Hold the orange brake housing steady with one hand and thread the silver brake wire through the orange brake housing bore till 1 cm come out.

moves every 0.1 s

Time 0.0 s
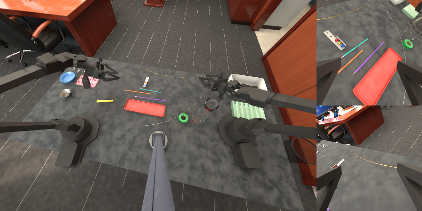C562 R560618358438534571578521559066 L445607355581557510539458418066

R499494501501500501500 L501495501501500499500
R497492505501500500500 L501494502504502500500
R493488511500500499497 L501494505509504501497
R487485521498501496500 L502497506515510504500
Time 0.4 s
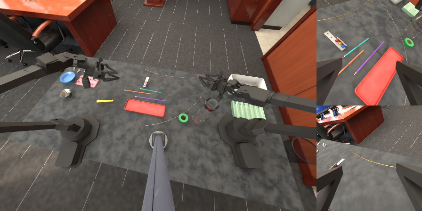C562 R559617359438535570579520559063 L445607355581558510537462416063

R480485531495501492496 L502501508522516506497
R474488540491502487500 L502508508528523509500
R467491544486501485496 L502513508533529511497
R461495543481502485500 L501515509536533512500
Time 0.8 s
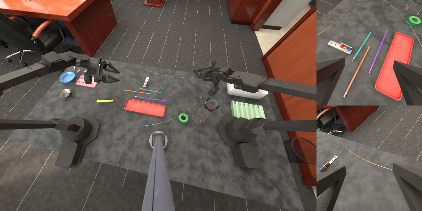C562 R552616371446552566582514555056 L445611357577563507515493401057

R458498539476504487496 L501516509537536513497
R458503530472509491500 L501517510537538512500
R455507516469510494497 L502517510536539512500
R454511501469512497500 L502518510535539511500
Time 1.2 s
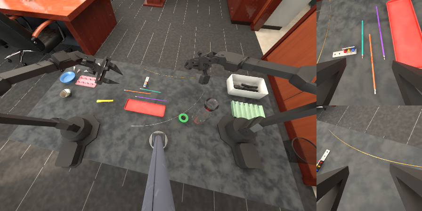C562 R540619380460577550589520541049 L445619359569572502470531410055

R455513487468514500496 L502517510535540511495
R457515475470517501500 L501517509534541510500
R459516465471519502500 L501517509533542510497
R463518457473522502500 L501517510531543509500
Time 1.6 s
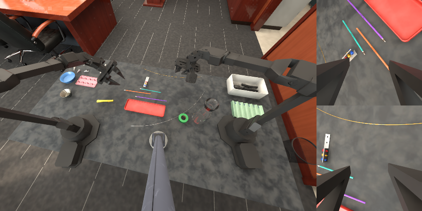C562 R529626374467589530594529517045 L445625360562579499435551444047

R467518451475524502495 L501516510530544509497
R474520445478526500500 L501516511529544509500
R481521441479528498497 L501516511529545508497
R486519438481529498500 L501515511528546508500
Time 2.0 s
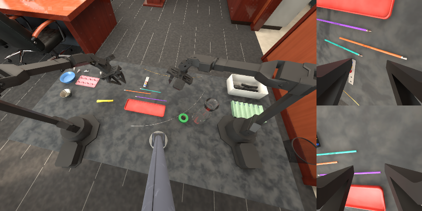C562 R521635355475596513593527474037 L444633362551586496415551508041

R491517436483530497500 L501515511527547507500
R494514437485531498500 L501515510525547507500
R496512439488531498496 L501515510524547507495
R501511440489531498500 L501515510523548507500
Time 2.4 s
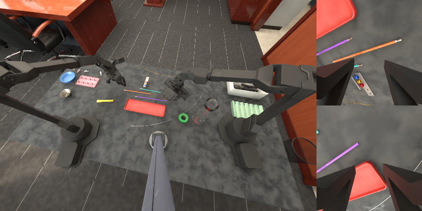C562 R519642335483598503577515438033 L444639364541591495431535564036

R505510441491532497500 L501515511523549507497
R508508445492531497500 L502515511522549506500
R509507450493528497500 L501514511520549506500
R508503460495522498500 L501513510518547506500
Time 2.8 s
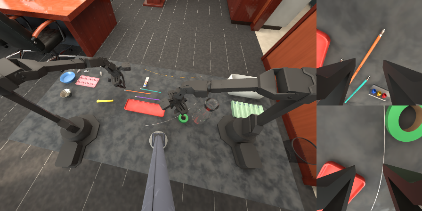C562 R522648318490599498551504414033 L443646366531595495477513596033

R505500471497516499497 L501511510516543505500
R502497482498510501500 L502508509513534504500
R500494491 L502504509510525502497
R499492497500502503500 L503500507507515501500
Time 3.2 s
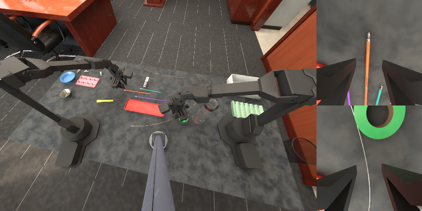C562 R523650312492600497541500409030 L442650367525597496514501599030

hold
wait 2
L503495505502501499500
hold
hold
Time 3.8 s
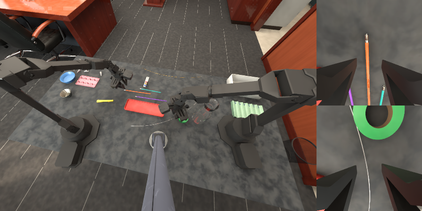C562 R524650312492600497541500409030 L442650367524597496519500598030

R498499500502498501497 L503500503500499498497
R499507501503495500500 L503505502498497497490
R500517502503491498492 L503512502495495495500
R501524502504488497489 L501516502494493494500
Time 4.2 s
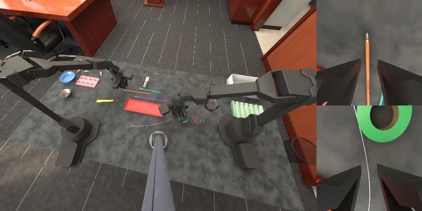C562 R524653313493600498546502411016 L443653367527596493516502599020

R500524502503489498500 L500518502494494495500
R499520502503492499500 L500515501496495496500
R499515501 L501512501
R499511500 L501509500
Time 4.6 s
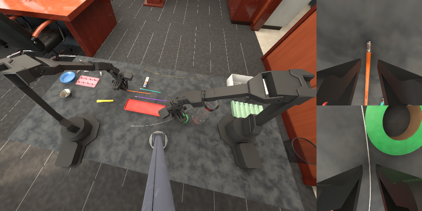C562 R524660313495600501553503415016 L443658367530595490512507599020

R498507500 L500506501
R498505500 L500504501
hold
hold
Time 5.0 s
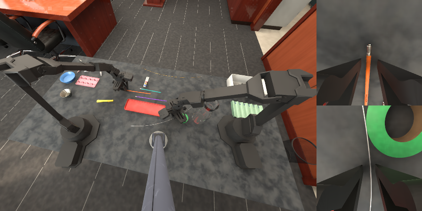C562 R524661314495600501553503415015 L443659367531595490512507599019

R498504499500499501485 L500501501500499499481
hold
hold
hold
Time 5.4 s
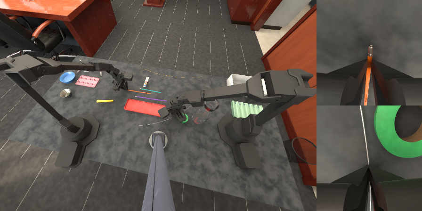C562 R523661315493600502553505415000 L443659368532594491511506599004

R502504493499499498500
hold
R500498494499499499500 L501495500500501500500
R498487496500500501500 L501484503502501500500
R497477500500502502500 L501473507504503500500
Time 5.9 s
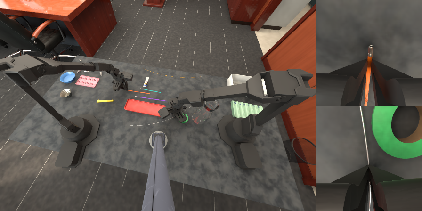C562 R524661315495600501553504415000 L442659367531595489511508599004

R496468505500503504500 L500463513507504499500
R495460512500506507500 L499453521511506497500
R496455520500509509500 L495448527513507496500
R498455527500512510500 L491446533516508495500
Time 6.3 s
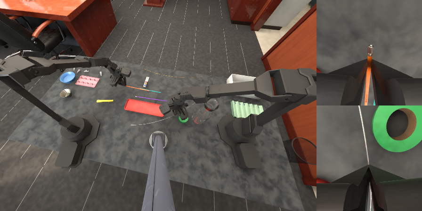C562 R524654316493600501549504413000 L442651371531595493517502599004

R499456531499514511500 L487447537517510495500
R500461535499516512500 L487450540519510494500
R502467537499517513500 L487453542521511494500
R504473539499518513500 L488458543521511493500
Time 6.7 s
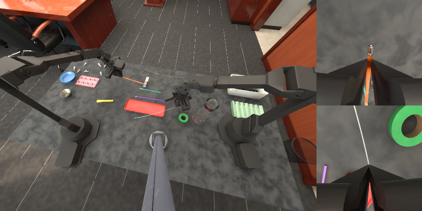C562 R526645327484599501532506405000 L437638383535593505530483594004

R505477541499518514500 L488465544520511493500
R507481541499518513500 L486468544520511494500
R507482541500517513500 L484469544520511494500
R505481537500516512500 L485471542518510495500
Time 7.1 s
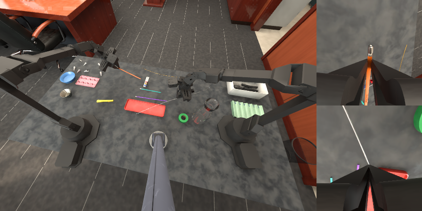C562 R529642340473596503512507401000 L432631395542589518542463583004

R503481533500514511500 L487473539516509495500
R501481526501511510500 L490477532513507495500
R498481521502508508500 L493481524510505496500
R497482514502505507500 L496485517507503497500
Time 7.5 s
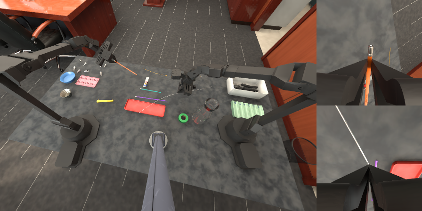C562 R530640348467594505500506400000 L428626403547585525547452574004

R496483509
hold
hold
hold
R496489500503500503500
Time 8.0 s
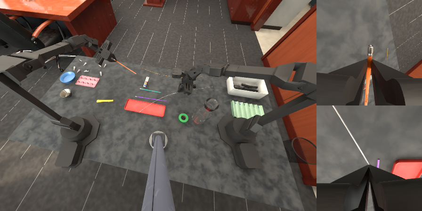C562 R530640348467594505499505400000 L428626405548584525548451573004

R498495494503499501500
R498505485502497499500
R498515476501495496500
R497519474502494496500
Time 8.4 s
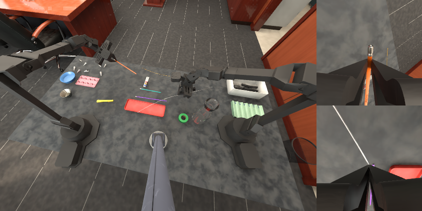C562 R530643344469595505502506400000 L428626405548584525548451573004

R496522475502494495500
R497525479502494495500
R497526483502494496500
R498526486502495496500
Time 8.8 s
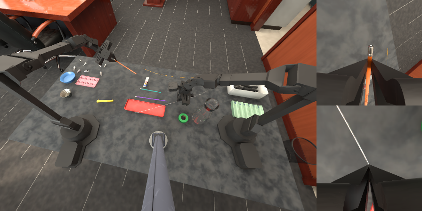C562 R529651337474596505509508401000 L428626405548584525548451573004

R498525488502495497500
R498520490501496497500
R498515492501497498524
hold
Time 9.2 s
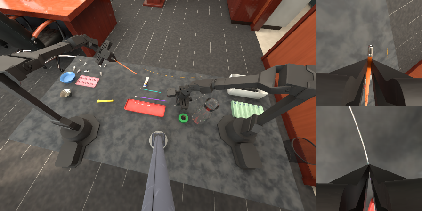C562 R529658334478597505513508401005 L428626405548584525548451573004

hold
hold
hold
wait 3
R493498501501498502500
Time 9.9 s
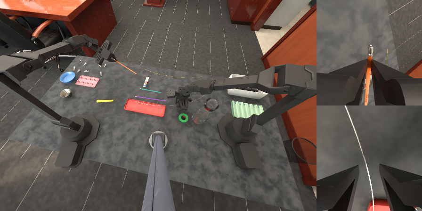C562 R529659334478597505513508401024 L428626405548584525548451573004

R488498502500497504497
R482499502500494506500
R478499502500493507500
R479498503500493506500
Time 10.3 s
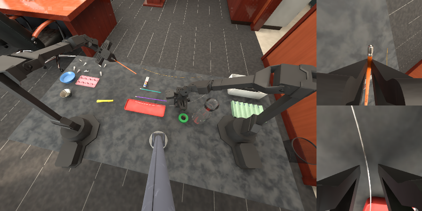C562 R526660333475597503519508402021 L428626405548584525548451573004

R482498503500495505500
R487496503500497504500
hold
hold
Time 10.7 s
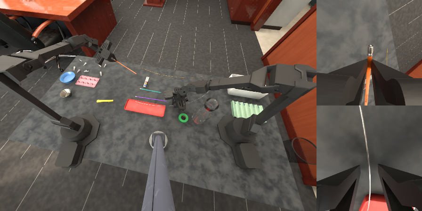C562 R523661333473596501524508403021 L428626405548584525548451573004

hold
R493494504501500503479
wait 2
R495495504501501502500
R495495504
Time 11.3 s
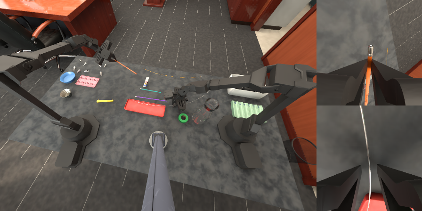C562 R523661333472596501524508403014 L428626405548584525548451573004

hold
hold
hold
R495493504
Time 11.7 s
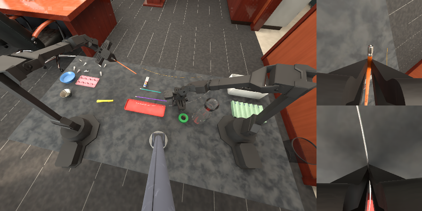C562 R523661333472596501524508403000 L428626405548584525548451573004

R496489502501500503500
R497484501
R499478501500500505500
R500473503500501507500
R500469509500503509500
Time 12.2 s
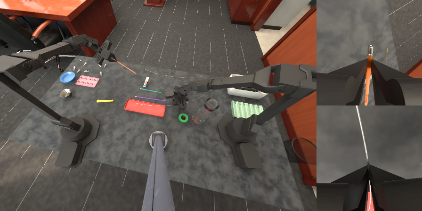C562 R523658333469595500524508403000 L428626405548584525548451573004

R500468515500505510500
R499467524501508511500
R499466532501509513500
R499467537501511514500
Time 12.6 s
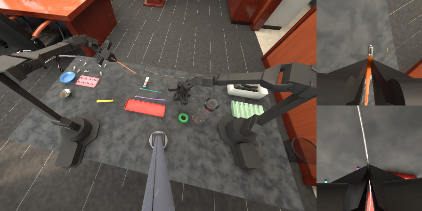C562 R524651339461592501516508402000 L428626405548584525548451573004

R499467540502511514500
R498468538502511513500
R497470533502510512500
R497473526502507510500
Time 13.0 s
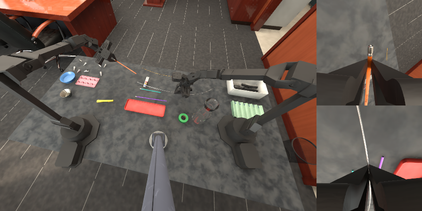C562 R525646349453588506504509400000 L428626405548584525548451573004

R496476520502505508500
R495479513503503506500
R495481509503502505500
hold
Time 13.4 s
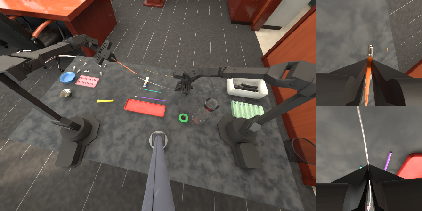C562 R526645352451587507501508400000 L428626405548584525548451573004

hold
hold
hold
hold
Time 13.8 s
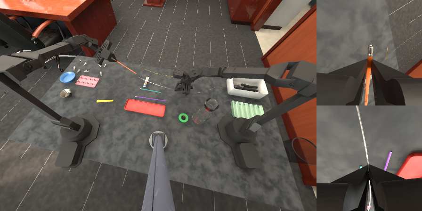C562 R526645352450587507501508400000 L428626405548584525548451573004

hold
hold
hold
hold
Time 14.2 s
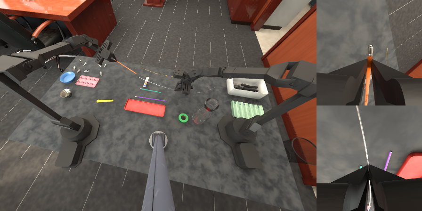C562 R526645352450587507501508400000 L428626405548584525548451573004

hold
hold
hold
hold
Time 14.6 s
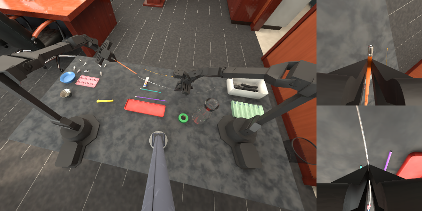C562 R526645352450586507501509400000 L428626405548584525548451573004

hold
R495485506503501504500 L504492502502501499500
R495485507503502504500 L508491500
R495486507 L511491499502502499500
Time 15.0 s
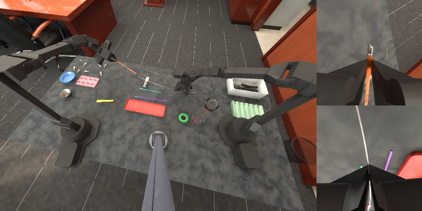C562 R525645353450586507500509400000 L429626405548584525548451572004

R496487507503503504500 L513490498502503499500
L511490499
hold
L504490502
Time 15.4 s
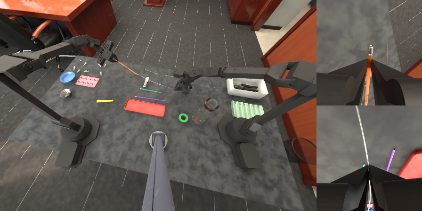C562 R525644353449586509499510400000 L431626403549584524550451571004

hold
hold
hold
hold
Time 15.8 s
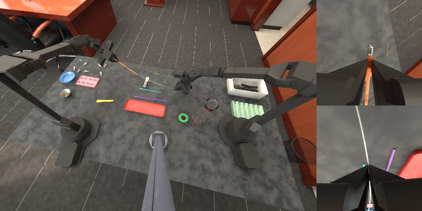C562 R525644353449586509499510400000 L431626403549584524550451571004

hold
hold
hold
L502490503502499499500
L502489502502498498500
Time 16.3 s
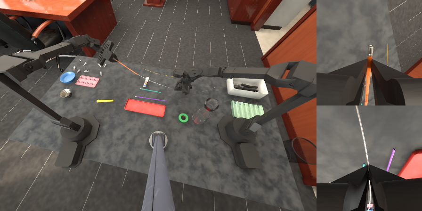C562 R525644353449586509499510400000 L431625403549584524549451572004

hold
hold
L501489502502499499500
hold
L501490502502499499500
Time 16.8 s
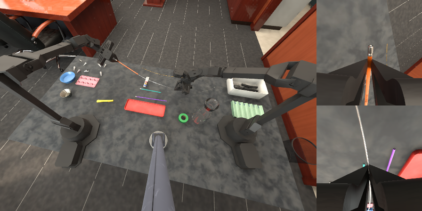C562 R525644353449586509499510400000 L431625404549584524548451573004

L502490502
L504489501502500499500
L507489500502501499500
L509489499503502499500
L511489498
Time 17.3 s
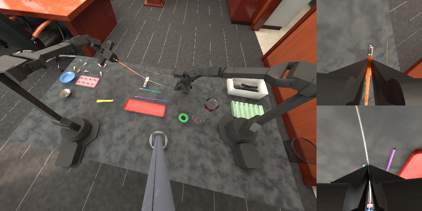C562 R525644353449586509499510400000 L432625403549584524549451573004

L509488500503502499500
hold
hold
hold
L496489504502499499500
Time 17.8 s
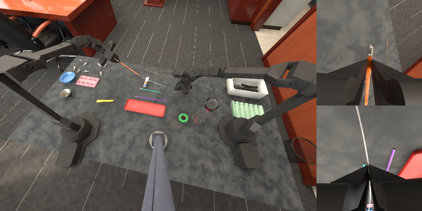C562 R525644353449586509499510400000 L434625402549584523550451572004

L491489506502497499500
L490489506
hold
hold
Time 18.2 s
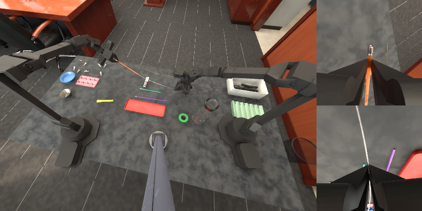C562 R525644353449586509499510400000 L432625403549584523548451573004

hold
L500489502
hold
hold
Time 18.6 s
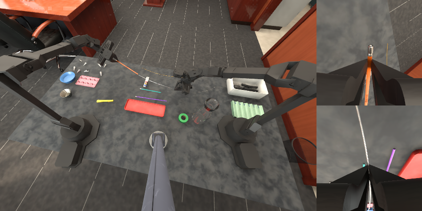C562 R525644353449586509499510400000 L431625403549584524548451573004

hold
hold
hold
hold
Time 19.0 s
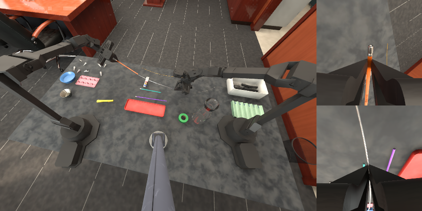C562 R525644353449586509499510400000 L431625403549584524548451573004

hold
hold
L503489500502500499500
L506489499502501499500
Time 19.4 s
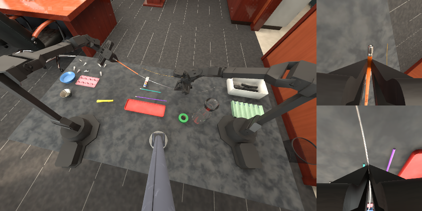C562 R525644353449586509499510400000 L431625403549584524548451573004

L509489497502502499500
L511489497
L509489498502502499500
hold
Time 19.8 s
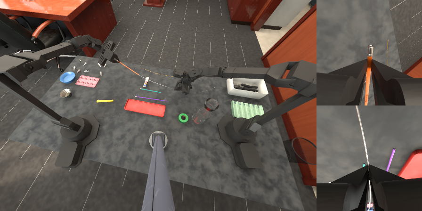C562 R525644353449586509499510400000 L434625402549584522550452572004

hold
hold
R494490503 L501489502503500499500
R491491504501502502500
R485490504501503502500
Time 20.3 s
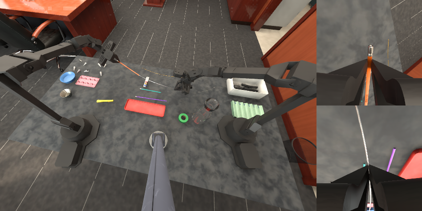C562 R525644354449586510497509400000 L434625402550584522550452572004

R478489504502504502500
R471488504502506502500
R466487504502507501500
R462486504502507501500
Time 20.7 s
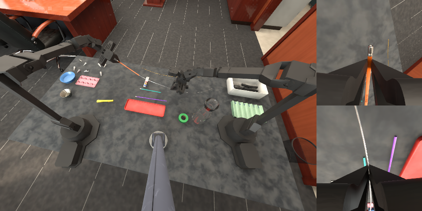C562 R517643354450586513489509401000 L434625402550584522550452572004

R460486505502507500500
R459485506502508500500
R458484508502508500500
R457483510502508501500
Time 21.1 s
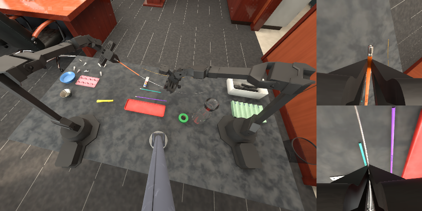C562 R506641356453587518479508403000 L434625402550584522550452572004

R457483512502508501500
R457483514502508501500
R457484515502509500500
R458484515502508499500
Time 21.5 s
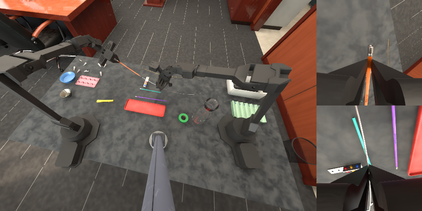C562 R493639360457587522469509405000 L434625402550584522550452572004

R461484515502507499500
R468485512501506499500
R477486510
R485487507501503501500
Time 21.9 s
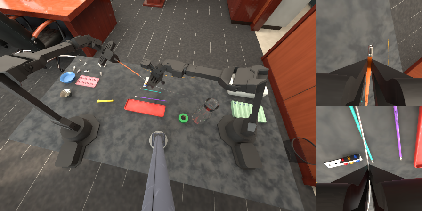C562 R485637363461589525463510408000 L434625402550584522550452572004

hold
hold
hold
hold
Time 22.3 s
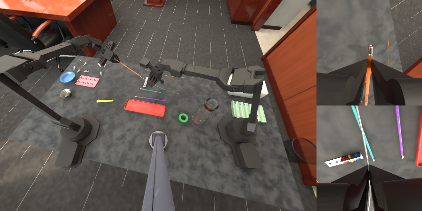C562 R484637364462589525462510408000 L434625402550584522550452572004

R493488501501500502500
R490486502501502502500
R486485505501503501500
R482485507501505501500
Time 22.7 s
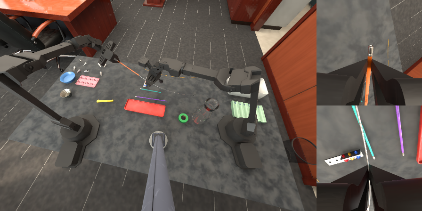C562 R482636365463589526460510409000 L434625402550584522550452572004

R480484509501505501500
R480484509501506501500
R483484508501505502500
R486485505501504502500
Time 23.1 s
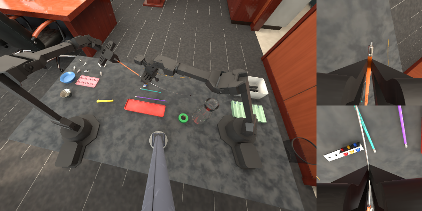C562 R477635368466590528454510412000 L434625402550584522550452572004

R490486503
L502489502
hold
hold
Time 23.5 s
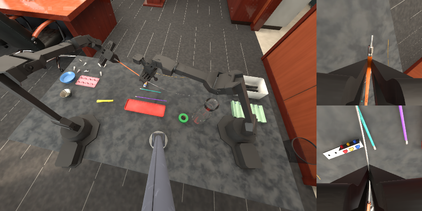C562 R476635368466590528453510412000 L434625402550584522550452572004

hold
hold
hold
hold
hold
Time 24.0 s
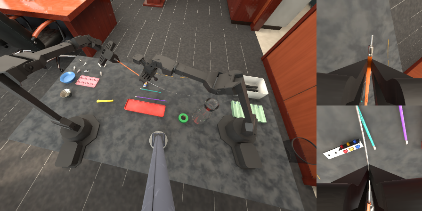C562 R476635368466590528453510412000 L434625402550584522550452572004

hold
hold
hold
hold
hold
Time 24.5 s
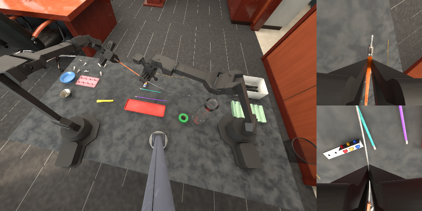C562 R476635368466590528453510412000 L434625402550584522550452572004

hold
hold
hold
hold
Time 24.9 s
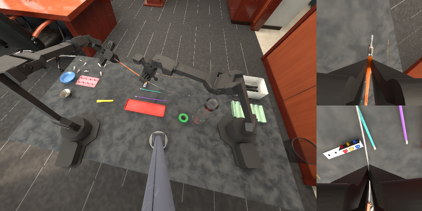C562 R476635368466590528453510412000 L434625402550584522550452572004

hold
hold
hold
hold
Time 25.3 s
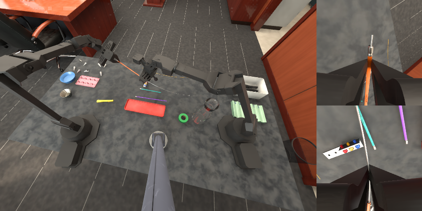C562 R476635368466590528453510412000 L434625402550584522550452572004

hold
hold
hold
hold
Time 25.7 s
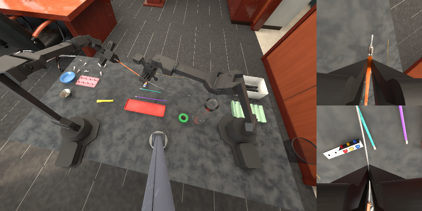C562 R476635368466590528453510412000 L434625402550584522550452572004

hold
hold
hold
hold
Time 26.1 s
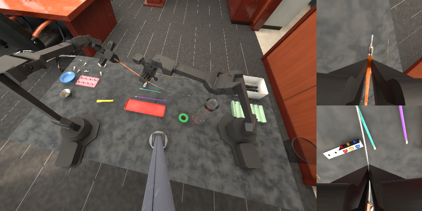C562 R476635368466590528453510412000 L434625402550584522550452572004

hold
hold
hold
hold
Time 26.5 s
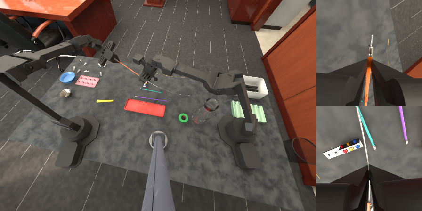C562 R476635368466590528453510412000 L434625402550584522550452572004

hold
hold
hold
hold
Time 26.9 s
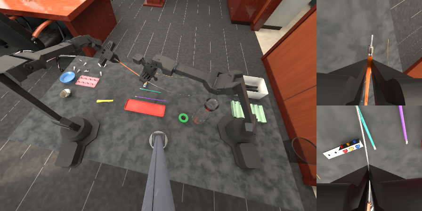C562 R476635368466590528453510412000 L434625402550584522550452572004

hold
hold
hold
hold
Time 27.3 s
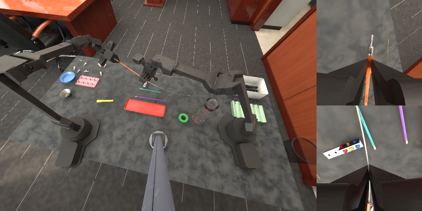C562 R476635368466590528453510412000 L434625402550584522550452572004

hold
hold
hold
hold
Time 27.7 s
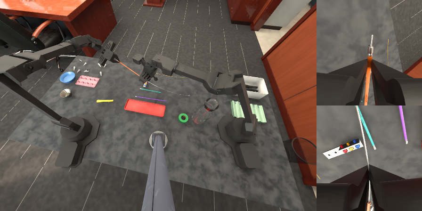C562 R476635368466590528453510412000 L434625402550584522550452572004

hold
hold
hold
hold
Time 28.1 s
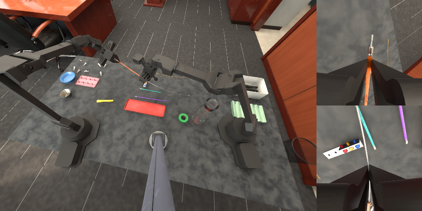C562 R476635368466590529453510412000 L434625402550584522550452572004

hold
hold
hold
hold
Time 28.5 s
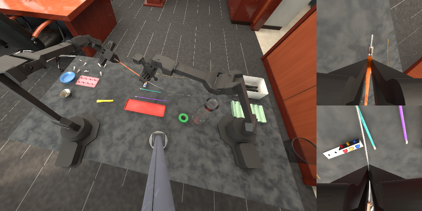C562 R476635368466590529453510412000 L434625402550584522550452572004

hold
R495489501
R494489501501499502500
hold
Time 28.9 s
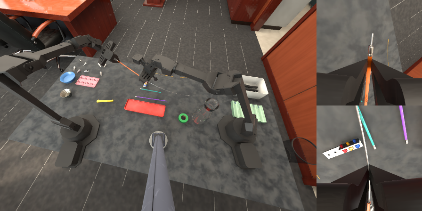C562 R476635369466590528453510412000 L434625402550584522550452572004

R495488501
hold
hold
hold
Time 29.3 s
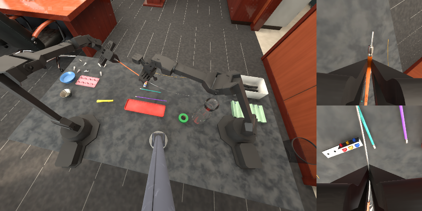C562 R476635369466590528453510412000 L434625402550584522550452572004

hold
hold
hold
hold
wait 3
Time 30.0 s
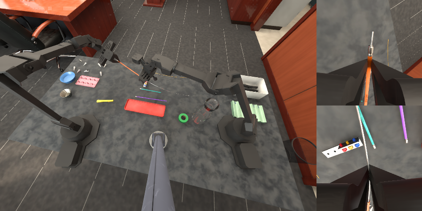C562 R476634369466590528453510412000 L434625402550584522550452572004

hold
hold
hold
hold
R497489500501500503526
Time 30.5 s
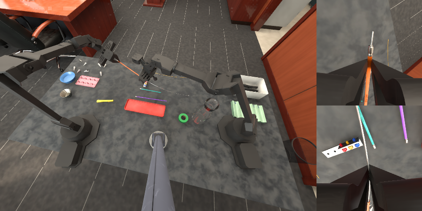C562 R476634369466590528453510412000 L434625402550584522550452572004

hold
hold
hold
hold
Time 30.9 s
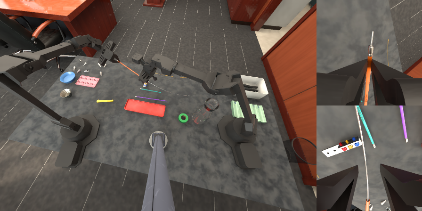C562 R475634369466590528453510412026 L434625402550584522550452572004

R498489500
R499483499501500502505
R502471497501500503500
R508459494501500504512 L500493500501499499500
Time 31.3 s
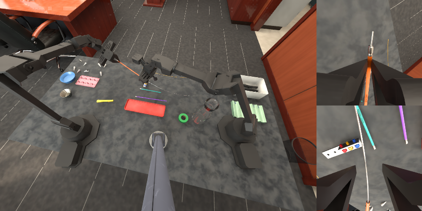C562 R476635369467590528453510412031 L434625402550584522550452572004

R515446492502499505500 L498500496498498501500
R525439491503499506506 L495509491494497502500
R535442492 L491519484489495504500
R543450494502500505503 L488526480486493506500
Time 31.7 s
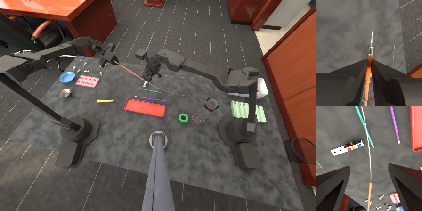C562 R483624365465590528454510412048 L432629399546587518549458577004

R549456497 L485531478483491507500
R548461498 L483532476482491507500
R539466498 L484534475482491507500
R527472497 L484535475482491507500
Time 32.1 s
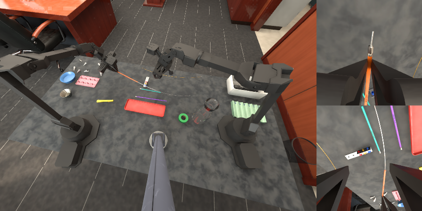C562 R497617364465589528454509412048 L427640391538592504543478588004

R515478497502500503500 L485536476483492507500
R507481498502500503503 L488537479486493506500
R503482499 L491537486490495504500
L494534493494496502500
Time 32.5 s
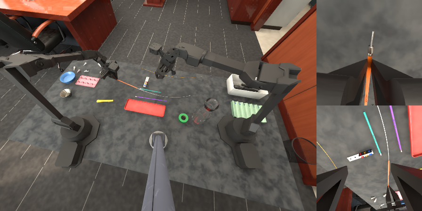C562 R500617364465590528454509412051 L424652385532594492537495593004

L496527499
L497518501
L499510502
L500505502
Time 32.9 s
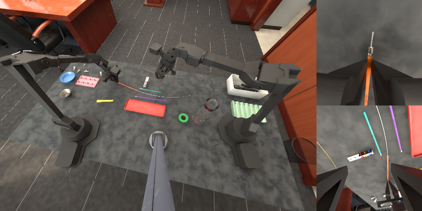C562 R500617364465590528454510412051 L423659385532594491536497593004

hold
L500500501
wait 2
L500498501501499499518
hold
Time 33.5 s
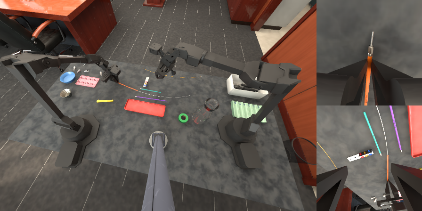C562 R500617364465590528454510412051 L423659385532594491536497593004

hold
L500498501501500500500
hold
hold
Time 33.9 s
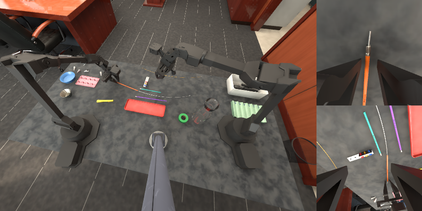C562 R500617364465590528454510412051 L423659386533594492535496594021

hold
hold
L499493499
L500481502502500500500
L499466504503500500500
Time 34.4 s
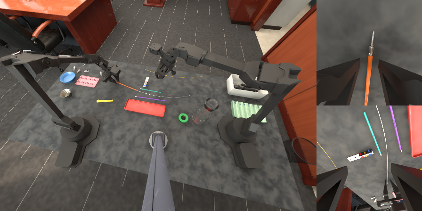C562 R500617364465590528454510412051 L423659385532594490535498594022

L499450507
L499438509
L497435507
L496440506
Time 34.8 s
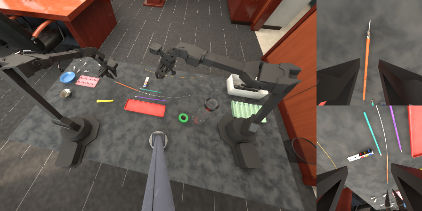C562 R500617364465590528454510412051 L422645385532594491535497593022

L497449505
L498460505
hold
L500479505
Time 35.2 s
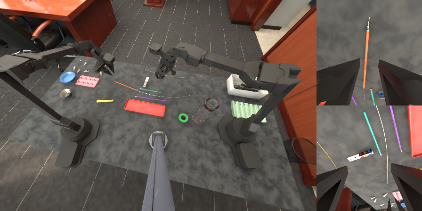C562 R500617364465590528454510412051 L422637385532594491536497593022

L500483505
hold
hold
hold
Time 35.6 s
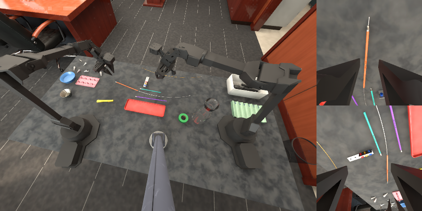C562 R500617364465590528454510412051 L422637385532594491536497593022

hold
hold
hold
hold
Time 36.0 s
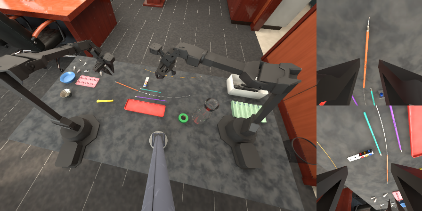C562 R500617364465590528454510412051 L422636385532594491536497593022

done
